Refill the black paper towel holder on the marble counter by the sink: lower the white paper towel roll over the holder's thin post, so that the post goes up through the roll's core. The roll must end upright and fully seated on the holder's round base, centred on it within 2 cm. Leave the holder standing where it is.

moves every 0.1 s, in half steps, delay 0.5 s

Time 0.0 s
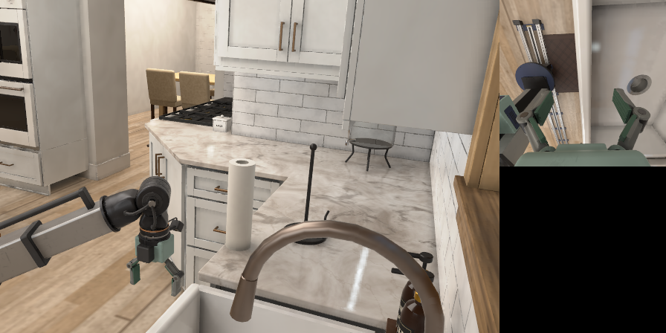C517 R457640469500600500594500466096e435594466

hold
B504500500
B516500500
B531500500
B545500500
B555500500
B559500500
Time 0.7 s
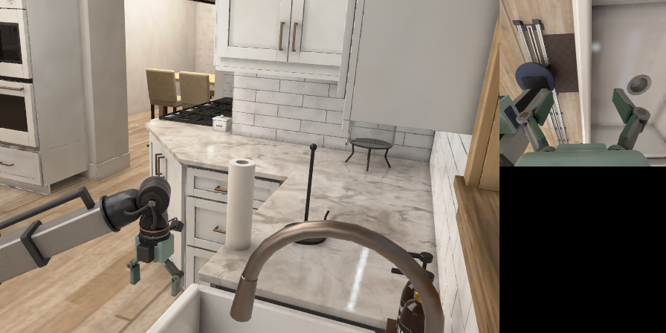C517 R457640469500600500594500466096e435594466

B558500500
B552500500
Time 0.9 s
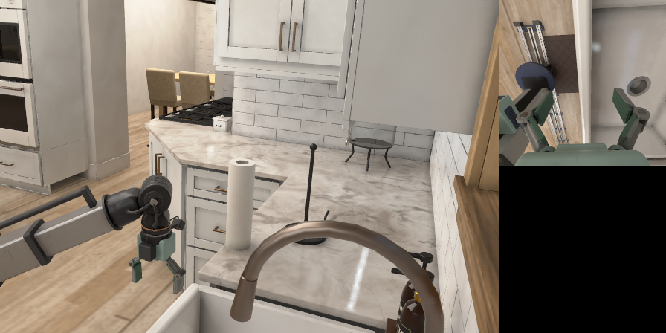C517 R460640477500600500594500466096e437594472

B542500500
B528500500
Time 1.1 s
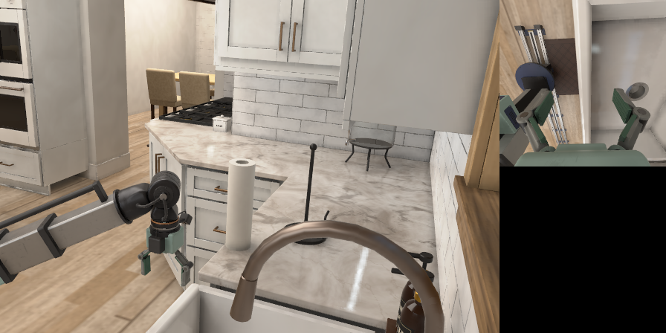C517 R464640488500600500594500466096e440594482

B512500500
hold
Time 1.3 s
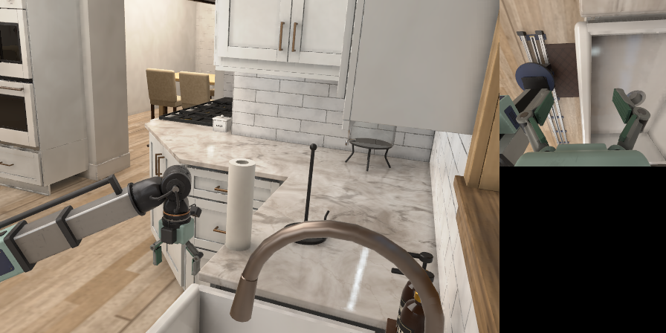C517 R467640497500600500594500466096e445594494

hold
R500498504504502497500 B501500500
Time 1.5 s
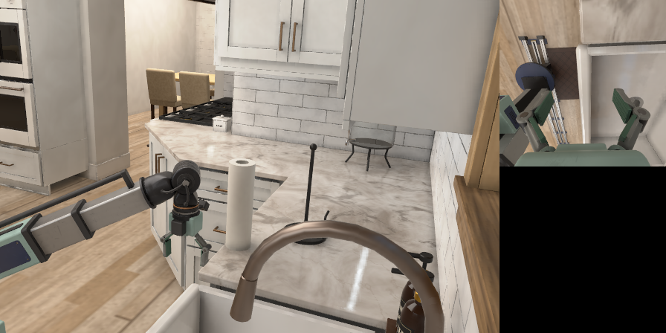C517 R471640506500600500594500466096e448594503

R500494512506504494500
R499488522513508489500
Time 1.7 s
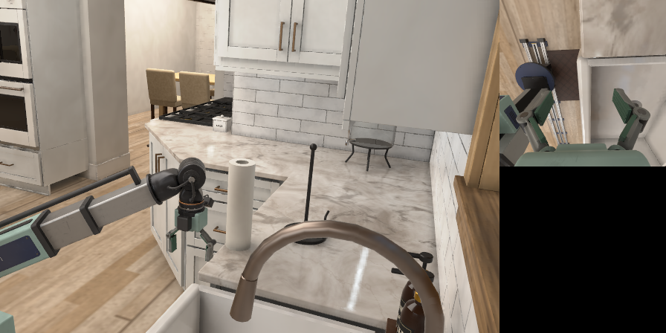C517 R472640510500600500594500466096e449594507

R497482530519514483500
R497478539526518478500
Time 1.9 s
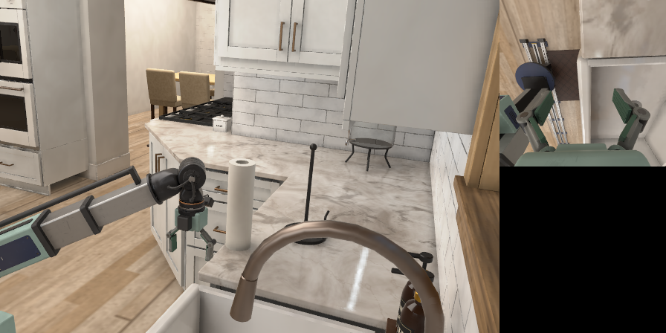C517 R472640509500600500594500466096e449594506

R495474543528520474500
R494472545532520472500
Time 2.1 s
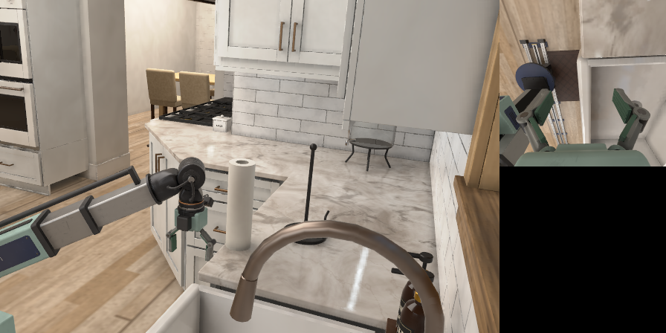C517 R472639511502600502594499465096e449593506

R493470546532520472500
R493470546532520472500
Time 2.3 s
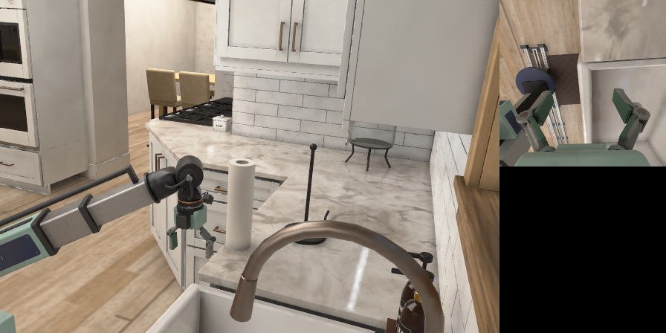C517 R472638512506600506592497462096e446592506

R493470546532520472500
R493470546532520472500
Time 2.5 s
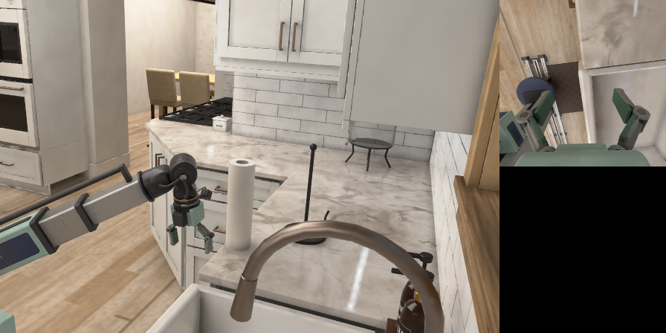C517 R471636516513598513590494456096e441592506

R494472545532520472500
R493470546532520472500
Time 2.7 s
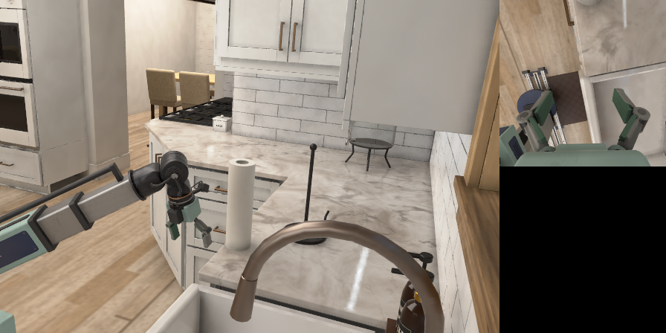C517 R471634520523595521586490450096e436591505

R495470545532522472500
R497470546530522471500
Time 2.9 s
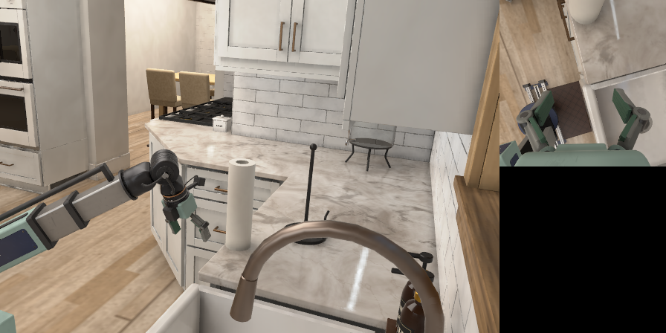C517 R470631524532590528582488444096e430592505

R499472547530522471500
R502472547530520471500
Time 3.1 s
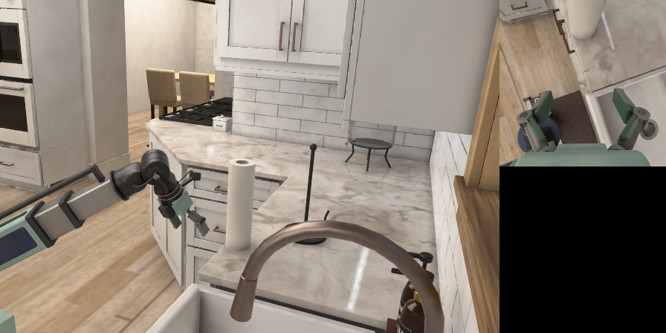C517 R469628529543583535576487437096e425593506

R506472547532520472500
R513474543532520472500
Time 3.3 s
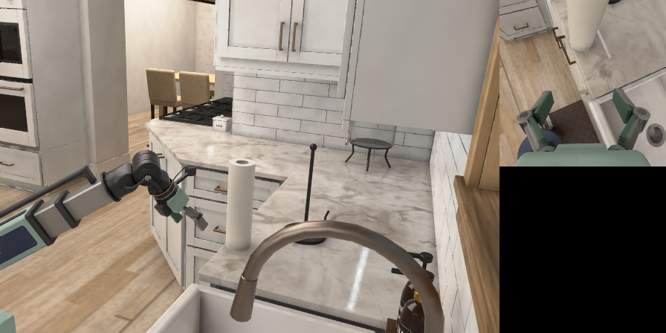C517 R469625533553575539571487430096e419594507

R518476542532520472500
R524480539529520473500
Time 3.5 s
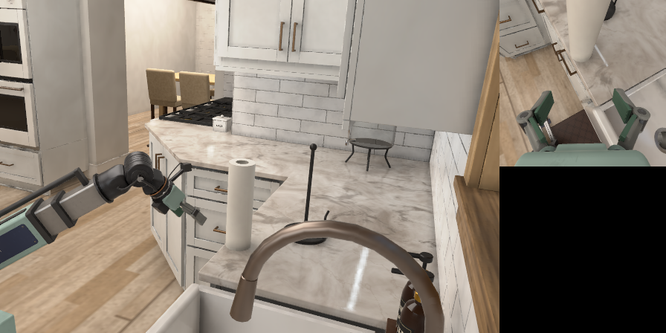C517 R469623536559569541566487426096e414597509

R531484535529518473500
R533490527525516475500
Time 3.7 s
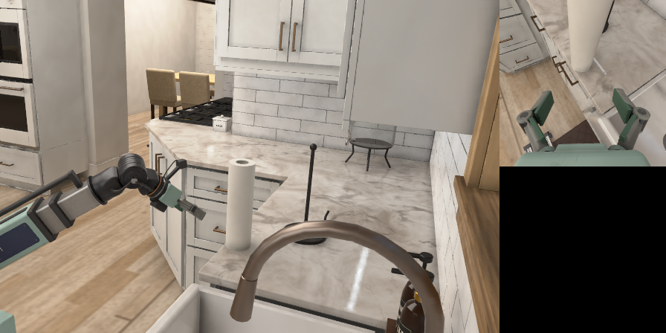C517 R469621540567560543561489421096e410599511

R530494521522514480500
R522496514515510485500
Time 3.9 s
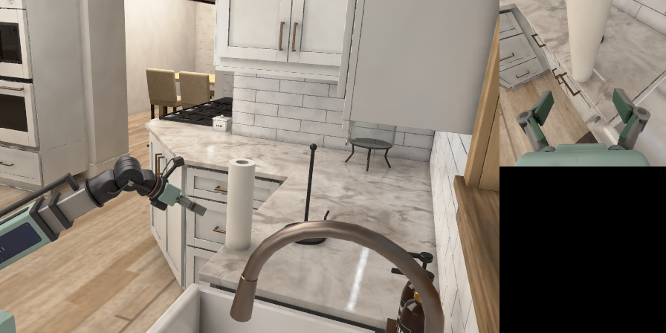C517 R471618545576548544553492416096e407603513

R516498509510506490500
R509498505506504494500
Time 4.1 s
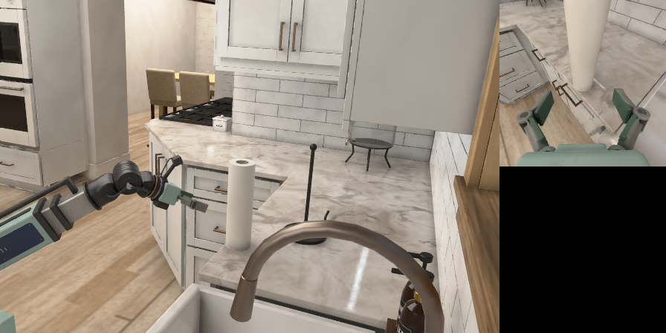C517 R473617547581540543549494413096e406606516

R504500502
hold
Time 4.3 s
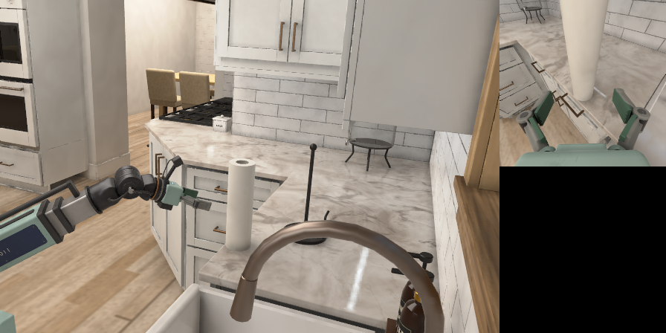C517 R477617549586530542544498410096e406609518

hold
hold
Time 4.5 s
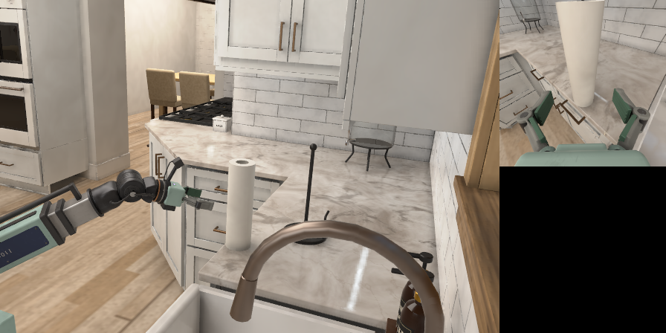C517 R478616550587527541543499410096e407611520

R511500504
R525500512
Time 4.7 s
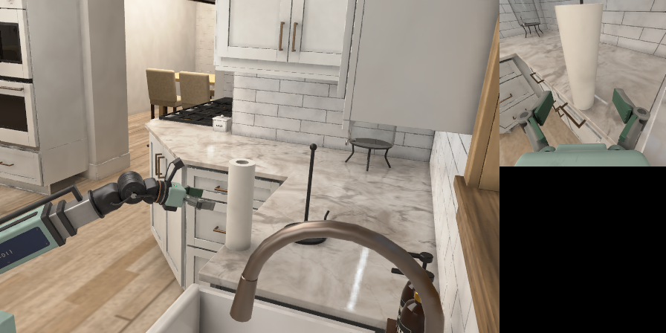C517 R478616550588526541542500409096e407612520

R551500524
R574500536
R592502544
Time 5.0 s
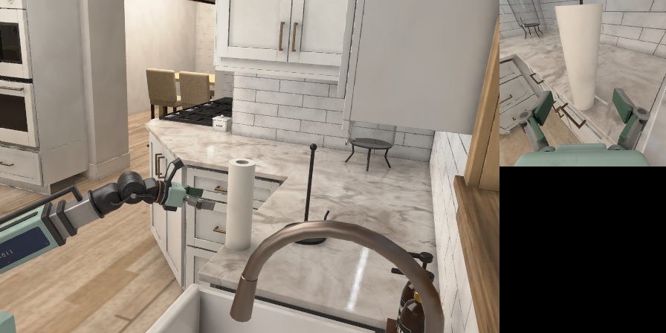C517 R478616550588526541542500409096e407612520

R597502547
R587500541
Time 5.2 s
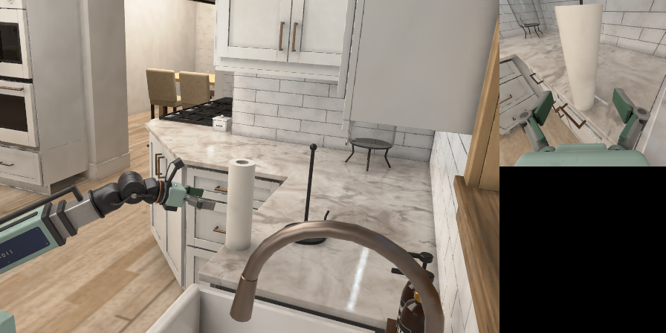C517 R480616551588526541542500409096e408612521

R573500533
R551500524
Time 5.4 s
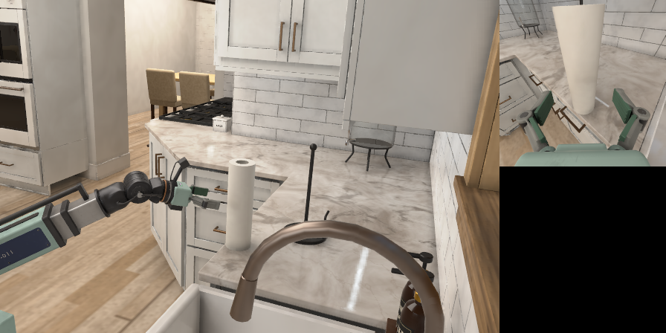C517 R487616555588526541542500409096e414611523

R532500516
R516500509
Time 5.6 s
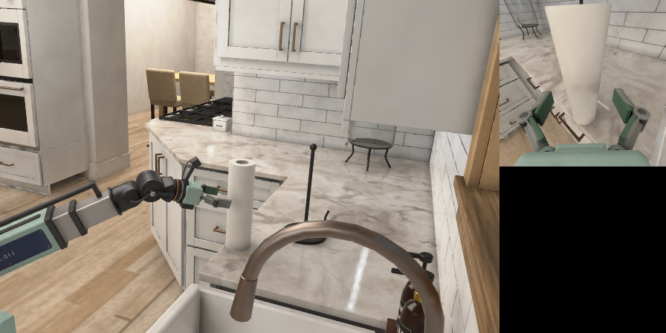C517 R496616559588526540542500409096e422611527

hold
hold
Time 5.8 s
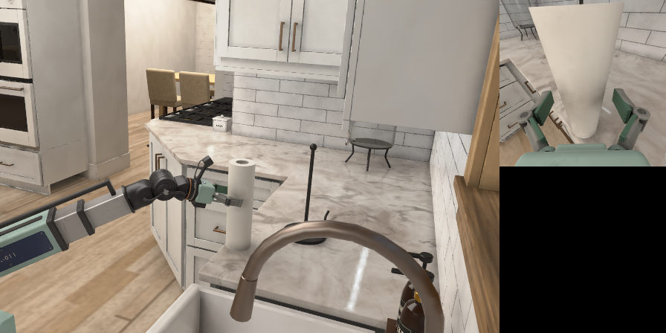C517 R501617561588526540542500409096e429611530

R500500500500500500470
hold
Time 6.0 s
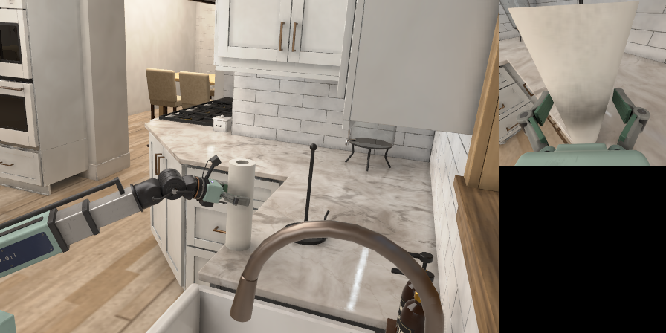C517 R504616563588526541542500409096e432610531

hold
hold
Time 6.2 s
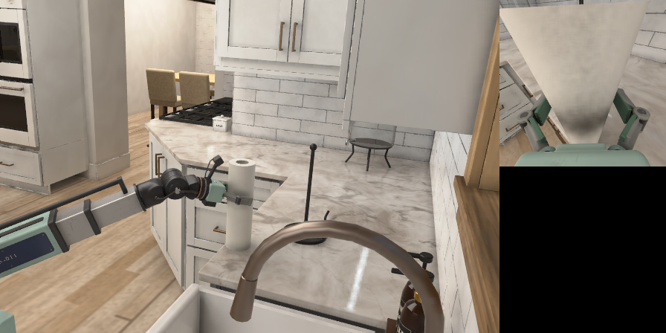C517 R505616563588526541542500409096e433610532

hold
hold
hold
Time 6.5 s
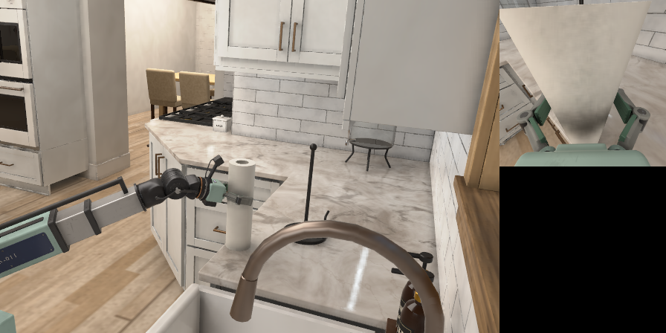C517 R505616563588526541542500409096e433610532

hold
R504488502
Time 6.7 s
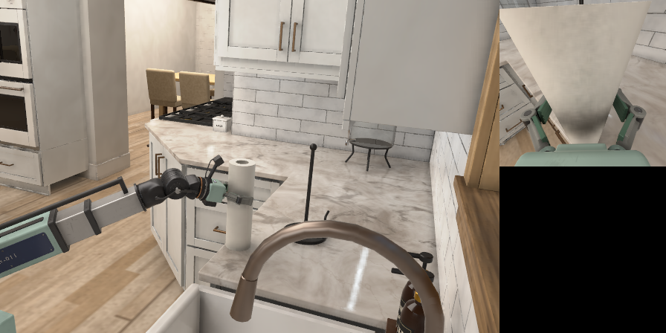C517 R505616563588526541542500409074e433610532

R509472505
R517442507
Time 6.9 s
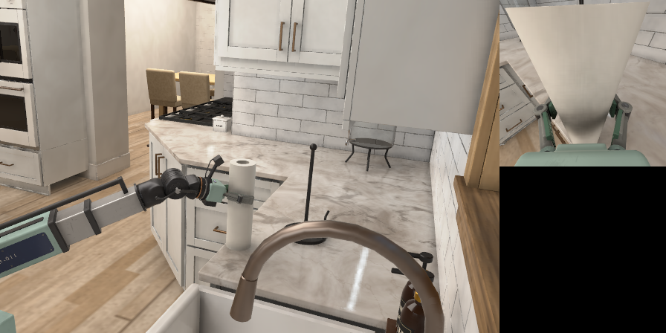C517 R505616563588526541542500409068e433610532

R524416511500498500500
R532390513
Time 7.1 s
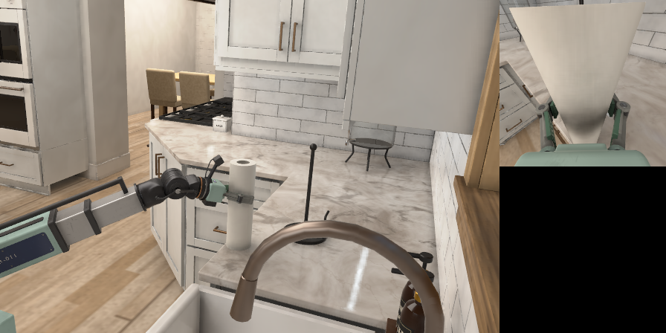C517 R505616563588526541542500409067e433610532

R535378515
R536370518
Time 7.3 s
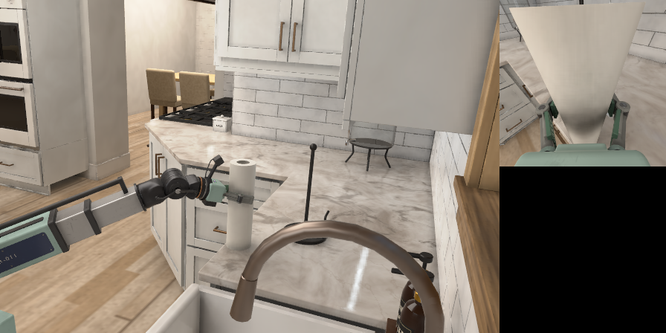C517 R506615563588526541542500409067e434609532

R538370519501498498500
R538368519
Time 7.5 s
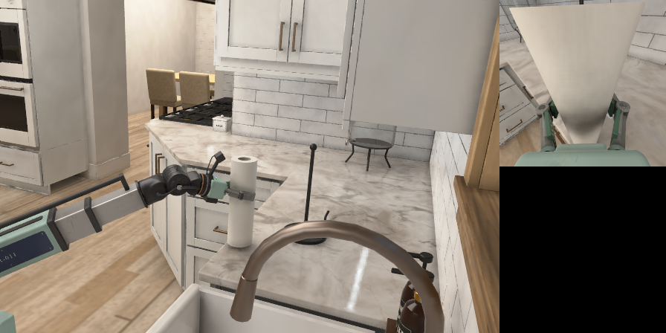C517 R507611564588526541542500409067e436603533

R540370518
R540370518500498500500
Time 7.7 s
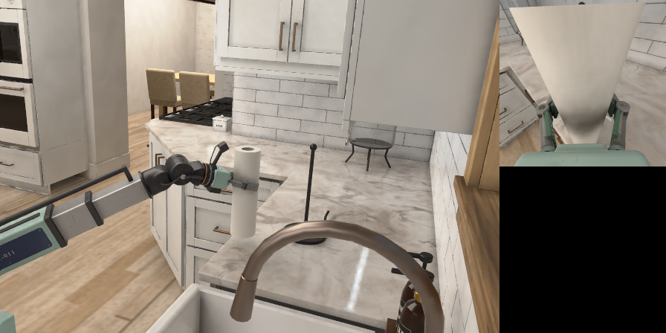C517 R510598565587526541543500410067e440594534

R544372520
R547374522
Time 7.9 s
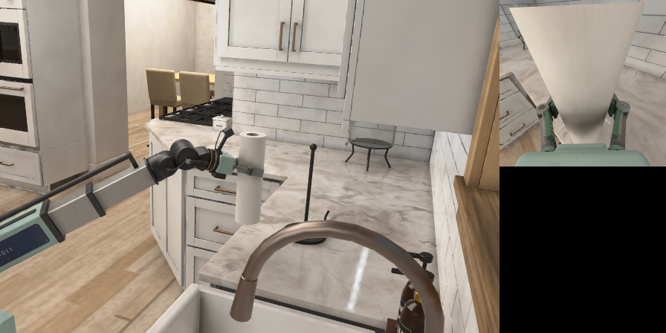C517 R514587567587526541543500410067e443584536

R551376524501498498500
R558378527
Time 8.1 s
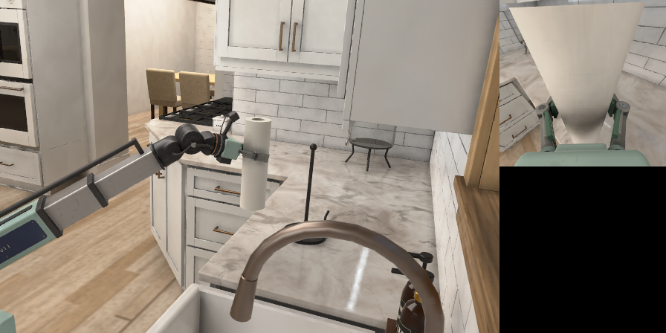C517 R516579568587526542543500410067e447574537

R566386530
R580398537500498500500
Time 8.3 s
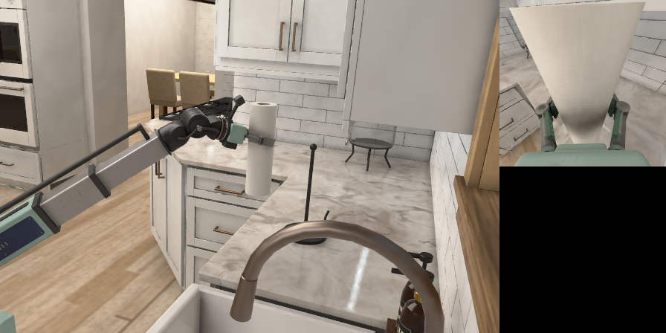C517 R521565570587526542544500410067e451563539

R590412543
R602438547500498500500
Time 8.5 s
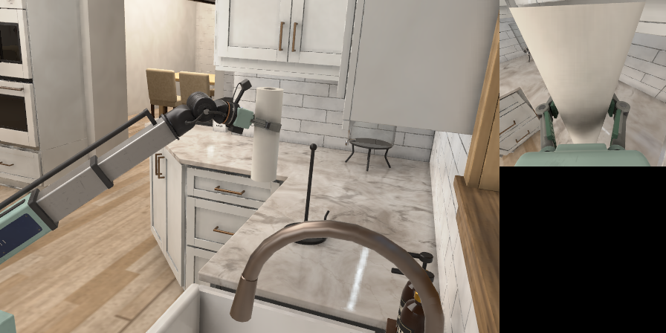C517 R525554572587526543544500410067e456553541

R607460550
R598484545501498498500
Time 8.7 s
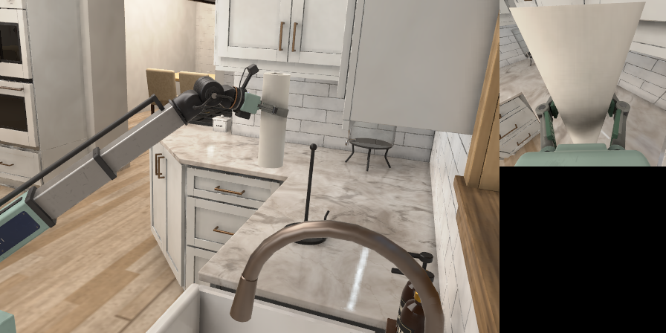C517 R530544574586526543545500411067e462544543

R584498537
R559504526
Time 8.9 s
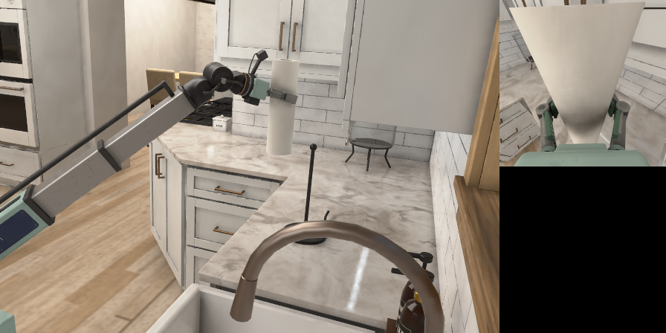C517 R536537577586526544545500411067e470536546

R539506517
R520504509
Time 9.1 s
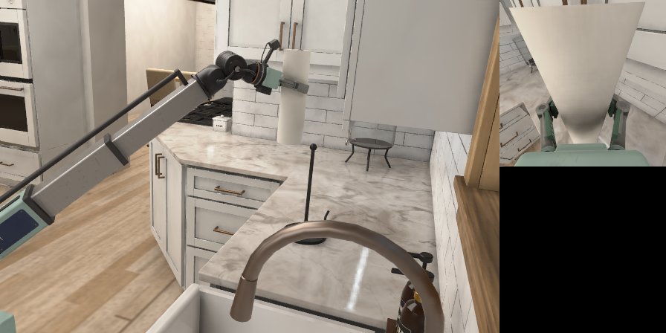C517 R545532581586526544546500411067e479531550

hold
hold
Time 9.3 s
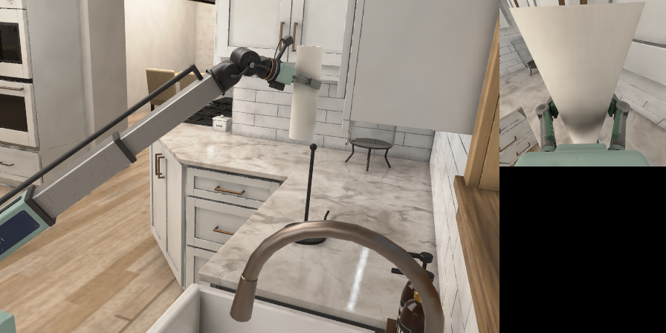C517 R553531585586526545546500411067e487531553

hold
R500508500
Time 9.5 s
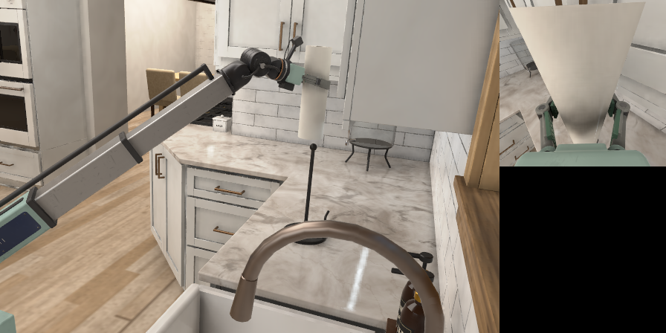C517 R559532588586525545546500411067e491531555

R500518500
R500530500
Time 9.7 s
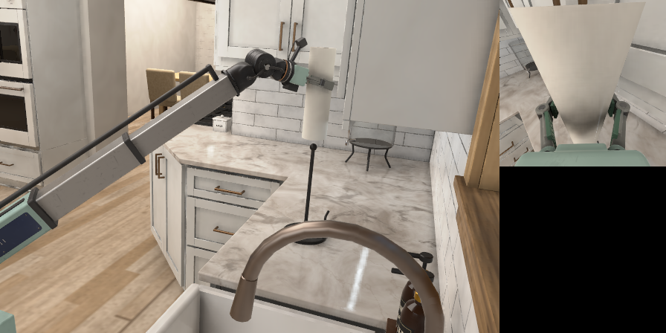C517 R560532588586525545546500411067e492531555

R500536500
R500540500
R500542500
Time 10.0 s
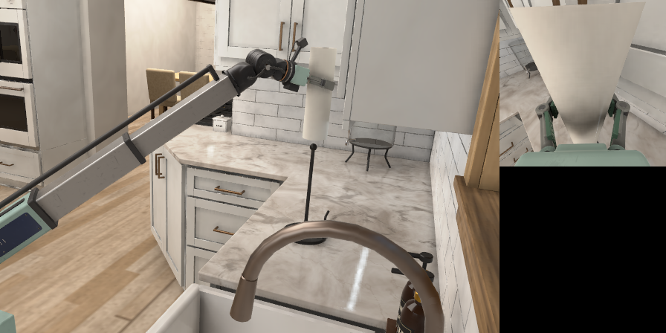C517 R560532588586525545546500411067e492531555

R500548500
R500556500
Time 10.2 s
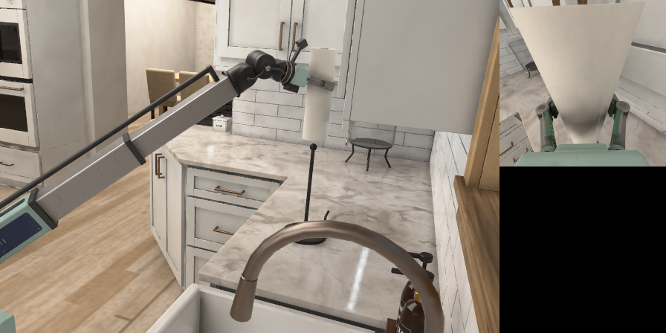C517 R560534588586525545546500411067e492534555

R500578500
R500600500
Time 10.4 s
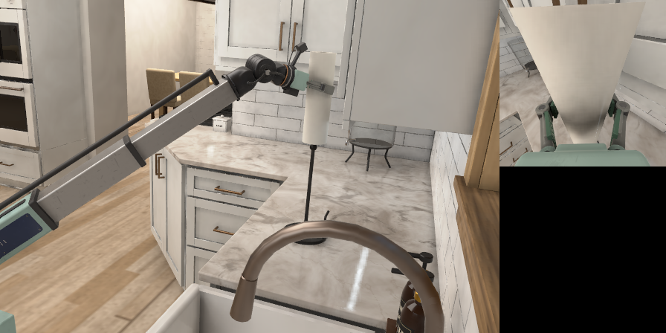C517 R560537588586525545546500411067e492537555

R500620500
R498628499
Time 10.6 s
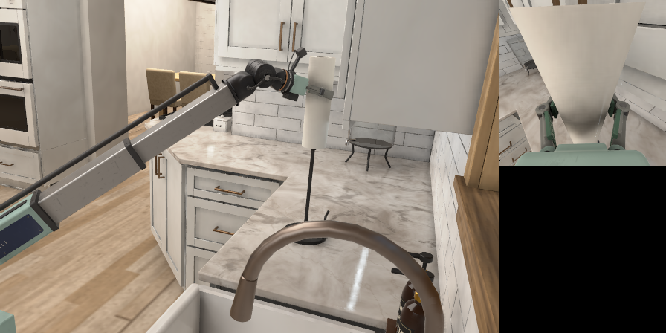C517 R560541588586525545546500411067e492540555

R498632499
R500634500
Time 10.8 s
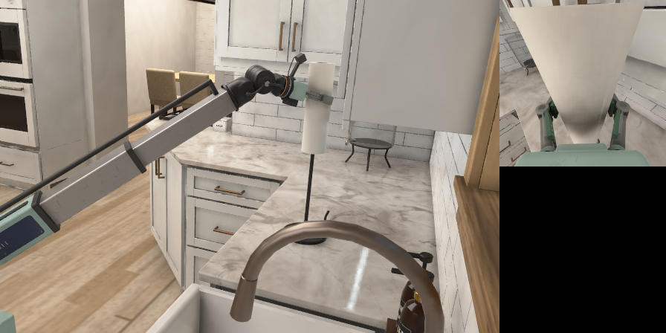C517 R560545588586525545546500411067e491546555

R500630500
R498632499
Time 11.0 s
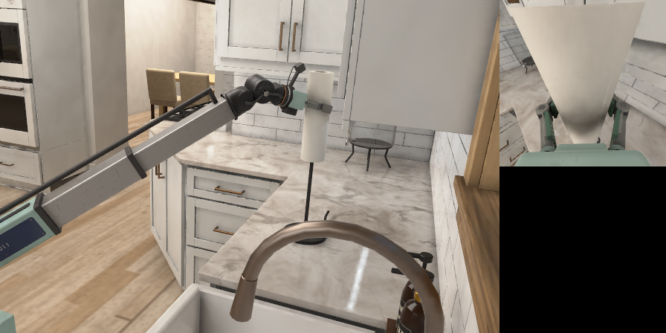C517 R560555588586525545546500411067e491555555

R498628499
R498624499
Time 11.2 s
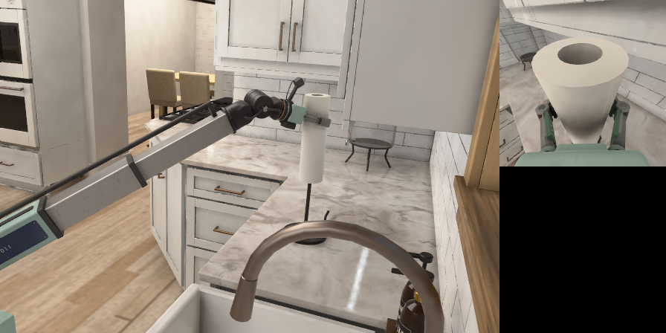C517 R560569588586525545546500411067e490565555

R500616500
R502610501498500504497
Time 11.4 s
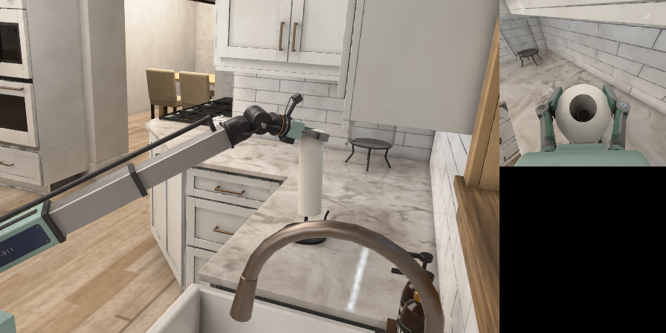C517 R560577588586525545546500411067e490576555

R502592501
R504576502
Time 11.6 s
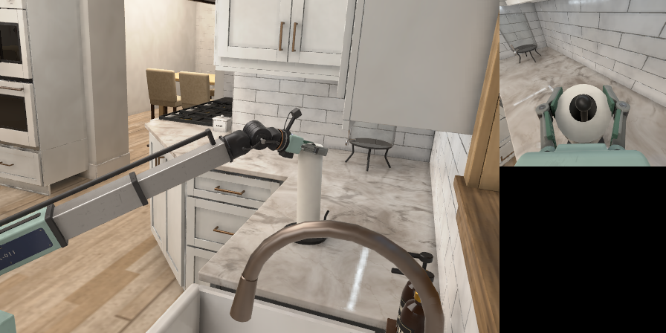C517 R560588588586525545546500411067e490586554

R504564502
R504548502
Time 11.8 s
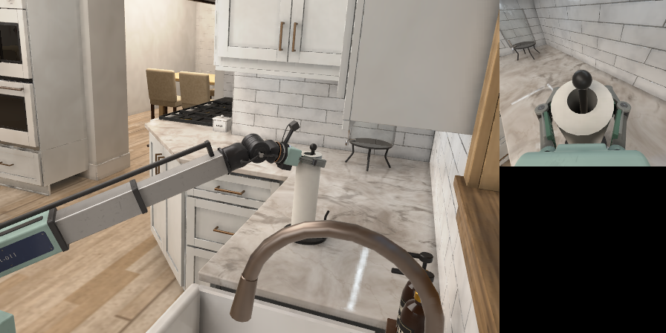C517 R560597588586524545546500411069e489594554

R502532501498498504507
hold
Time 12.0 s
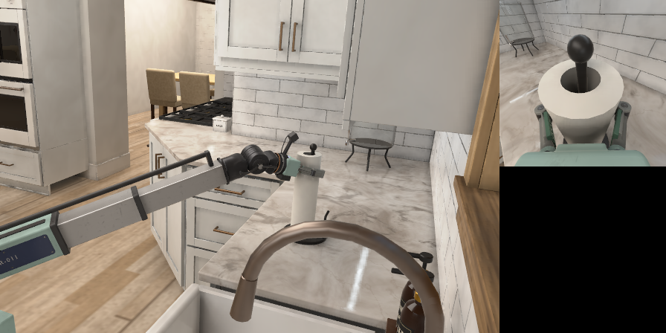C517 R560605588586523545546501411069e489600554

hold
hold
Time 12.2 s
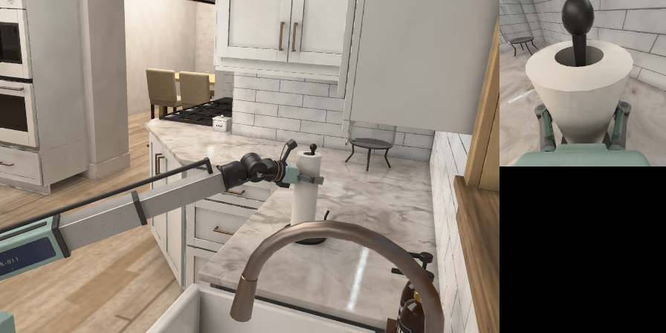C517 R560610588586524545546499411069e489603554

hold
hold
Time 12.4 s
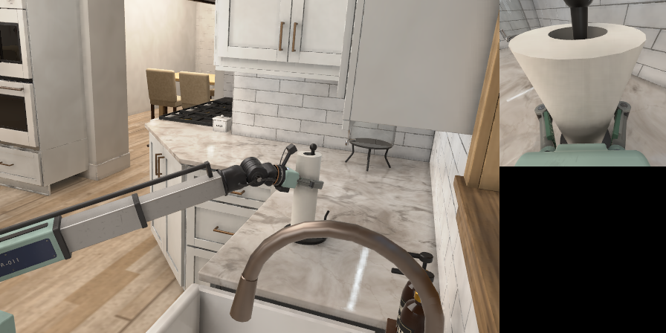C517 R560612588586524545546500411068e489606554

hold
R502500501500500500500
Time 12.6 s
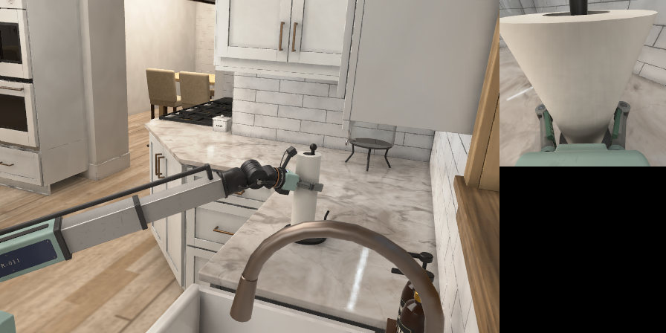C517 R560613588586525545547499412067e489606554

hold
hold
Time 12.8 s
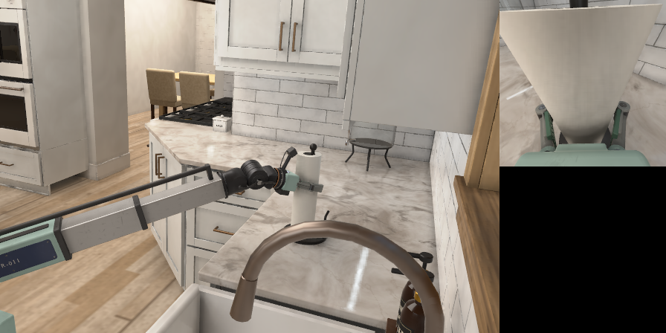C517 R560613588586525545547499412067e489606554

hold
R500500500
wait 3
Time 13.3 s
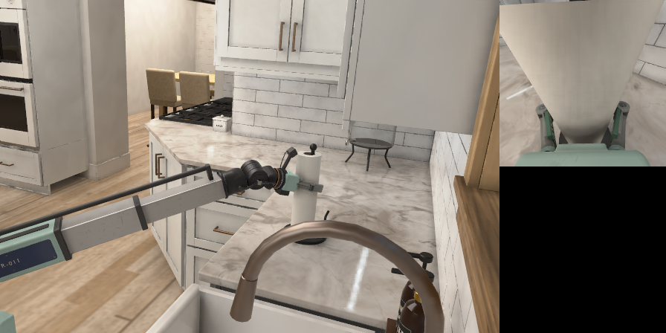C517 R560613588586525545547499412067e489606554

R500500500500500500529
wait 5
R498500499
R491502495
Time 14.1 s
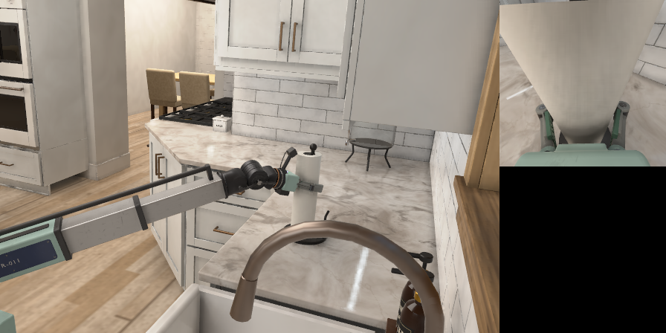C517 R560613588586525545547499412083e489606554

R477502487499500502500
R454500475
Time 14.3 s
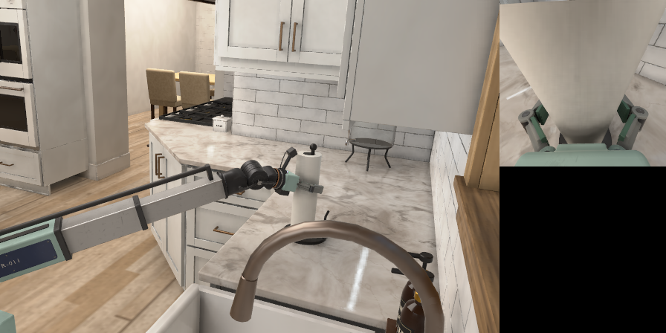C517 R560613588586525545547499412096e489606554

R432496462
R410490452
R401486448
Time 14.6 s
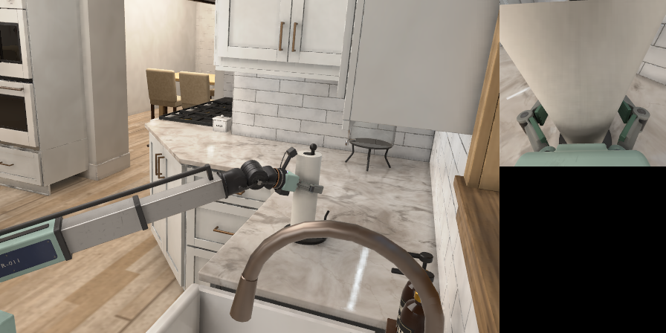C517 R560613588586525545547499412096e488606554

R402482450
R415480455
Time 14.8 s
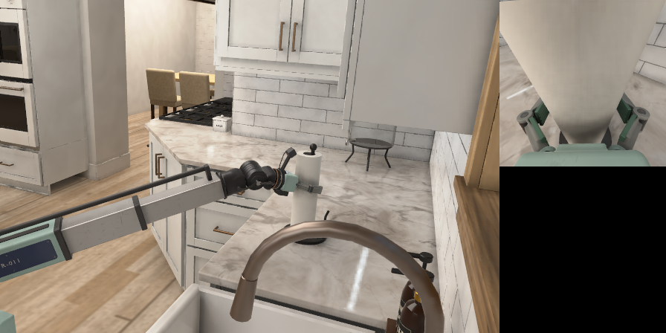C517 R558614587586525545547499412096e485606552

R436482467
R457488479
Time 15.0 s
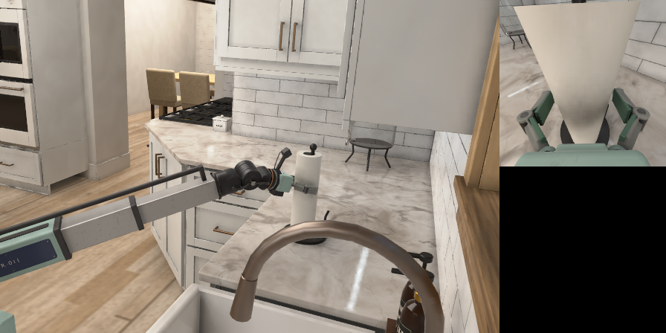C517 R552613583586525545547499412096e478605548

R479492488
hold
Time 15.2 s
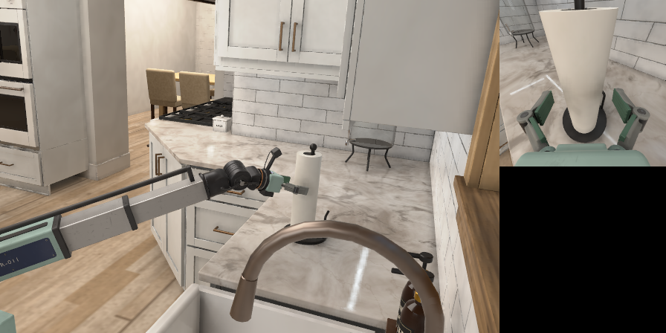C517 R543612579586526545547499412096e470605544

hold
hold
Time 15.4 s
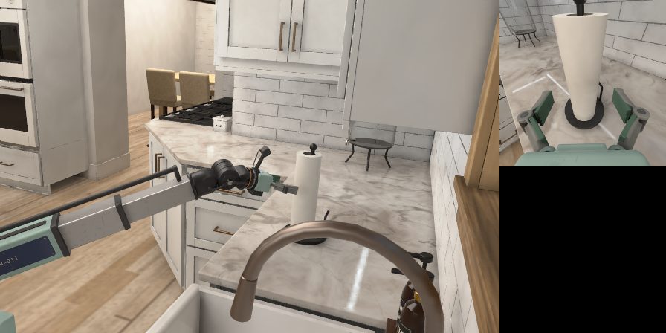C517 R535610575586525545547499412096e463603541

hold
hold
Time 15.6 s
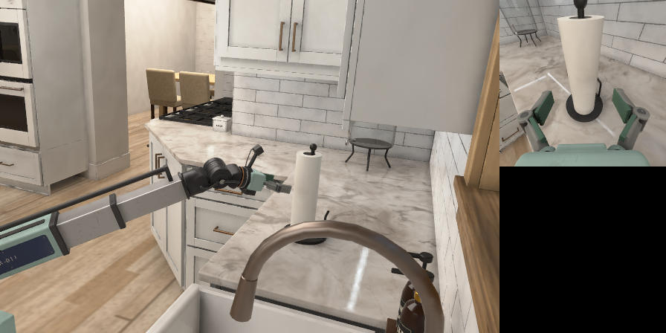C517 R532609573586526545547499412096e461603540

hold
hold
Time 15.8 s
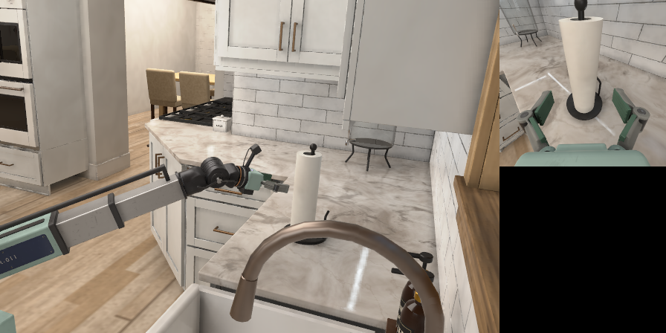C517 R531609573586526545547499412096e460602539

hold
hold
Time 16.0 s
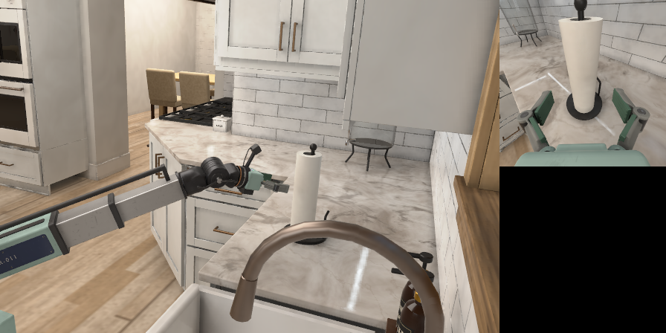C517 R531609573586526545547499412096e460602539

hold
hold
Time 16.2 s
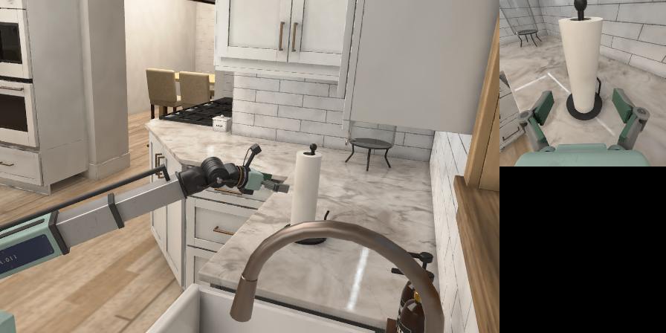C517 R531609573586526545547499412096e460602539

hold
hold
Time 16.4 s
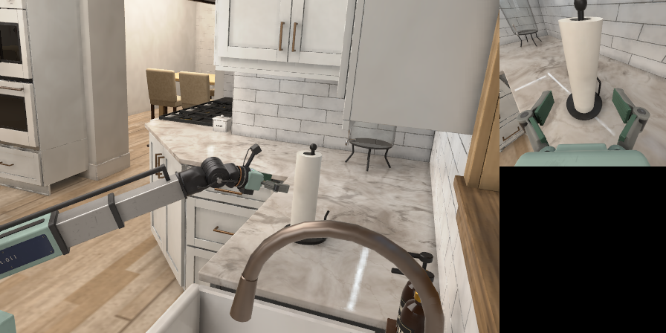C517 R531609573586526545547499412096e460602539

hold
hold
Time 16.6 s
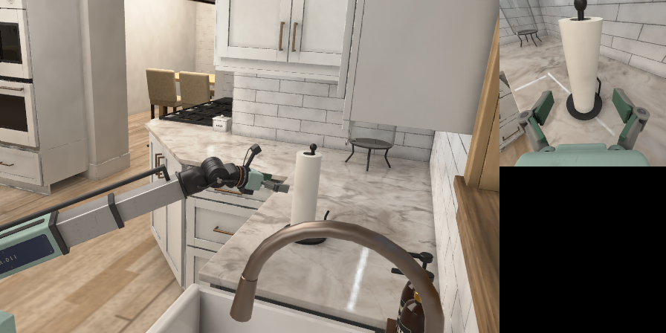C517 R531609573586526545547499412096e460602539

done
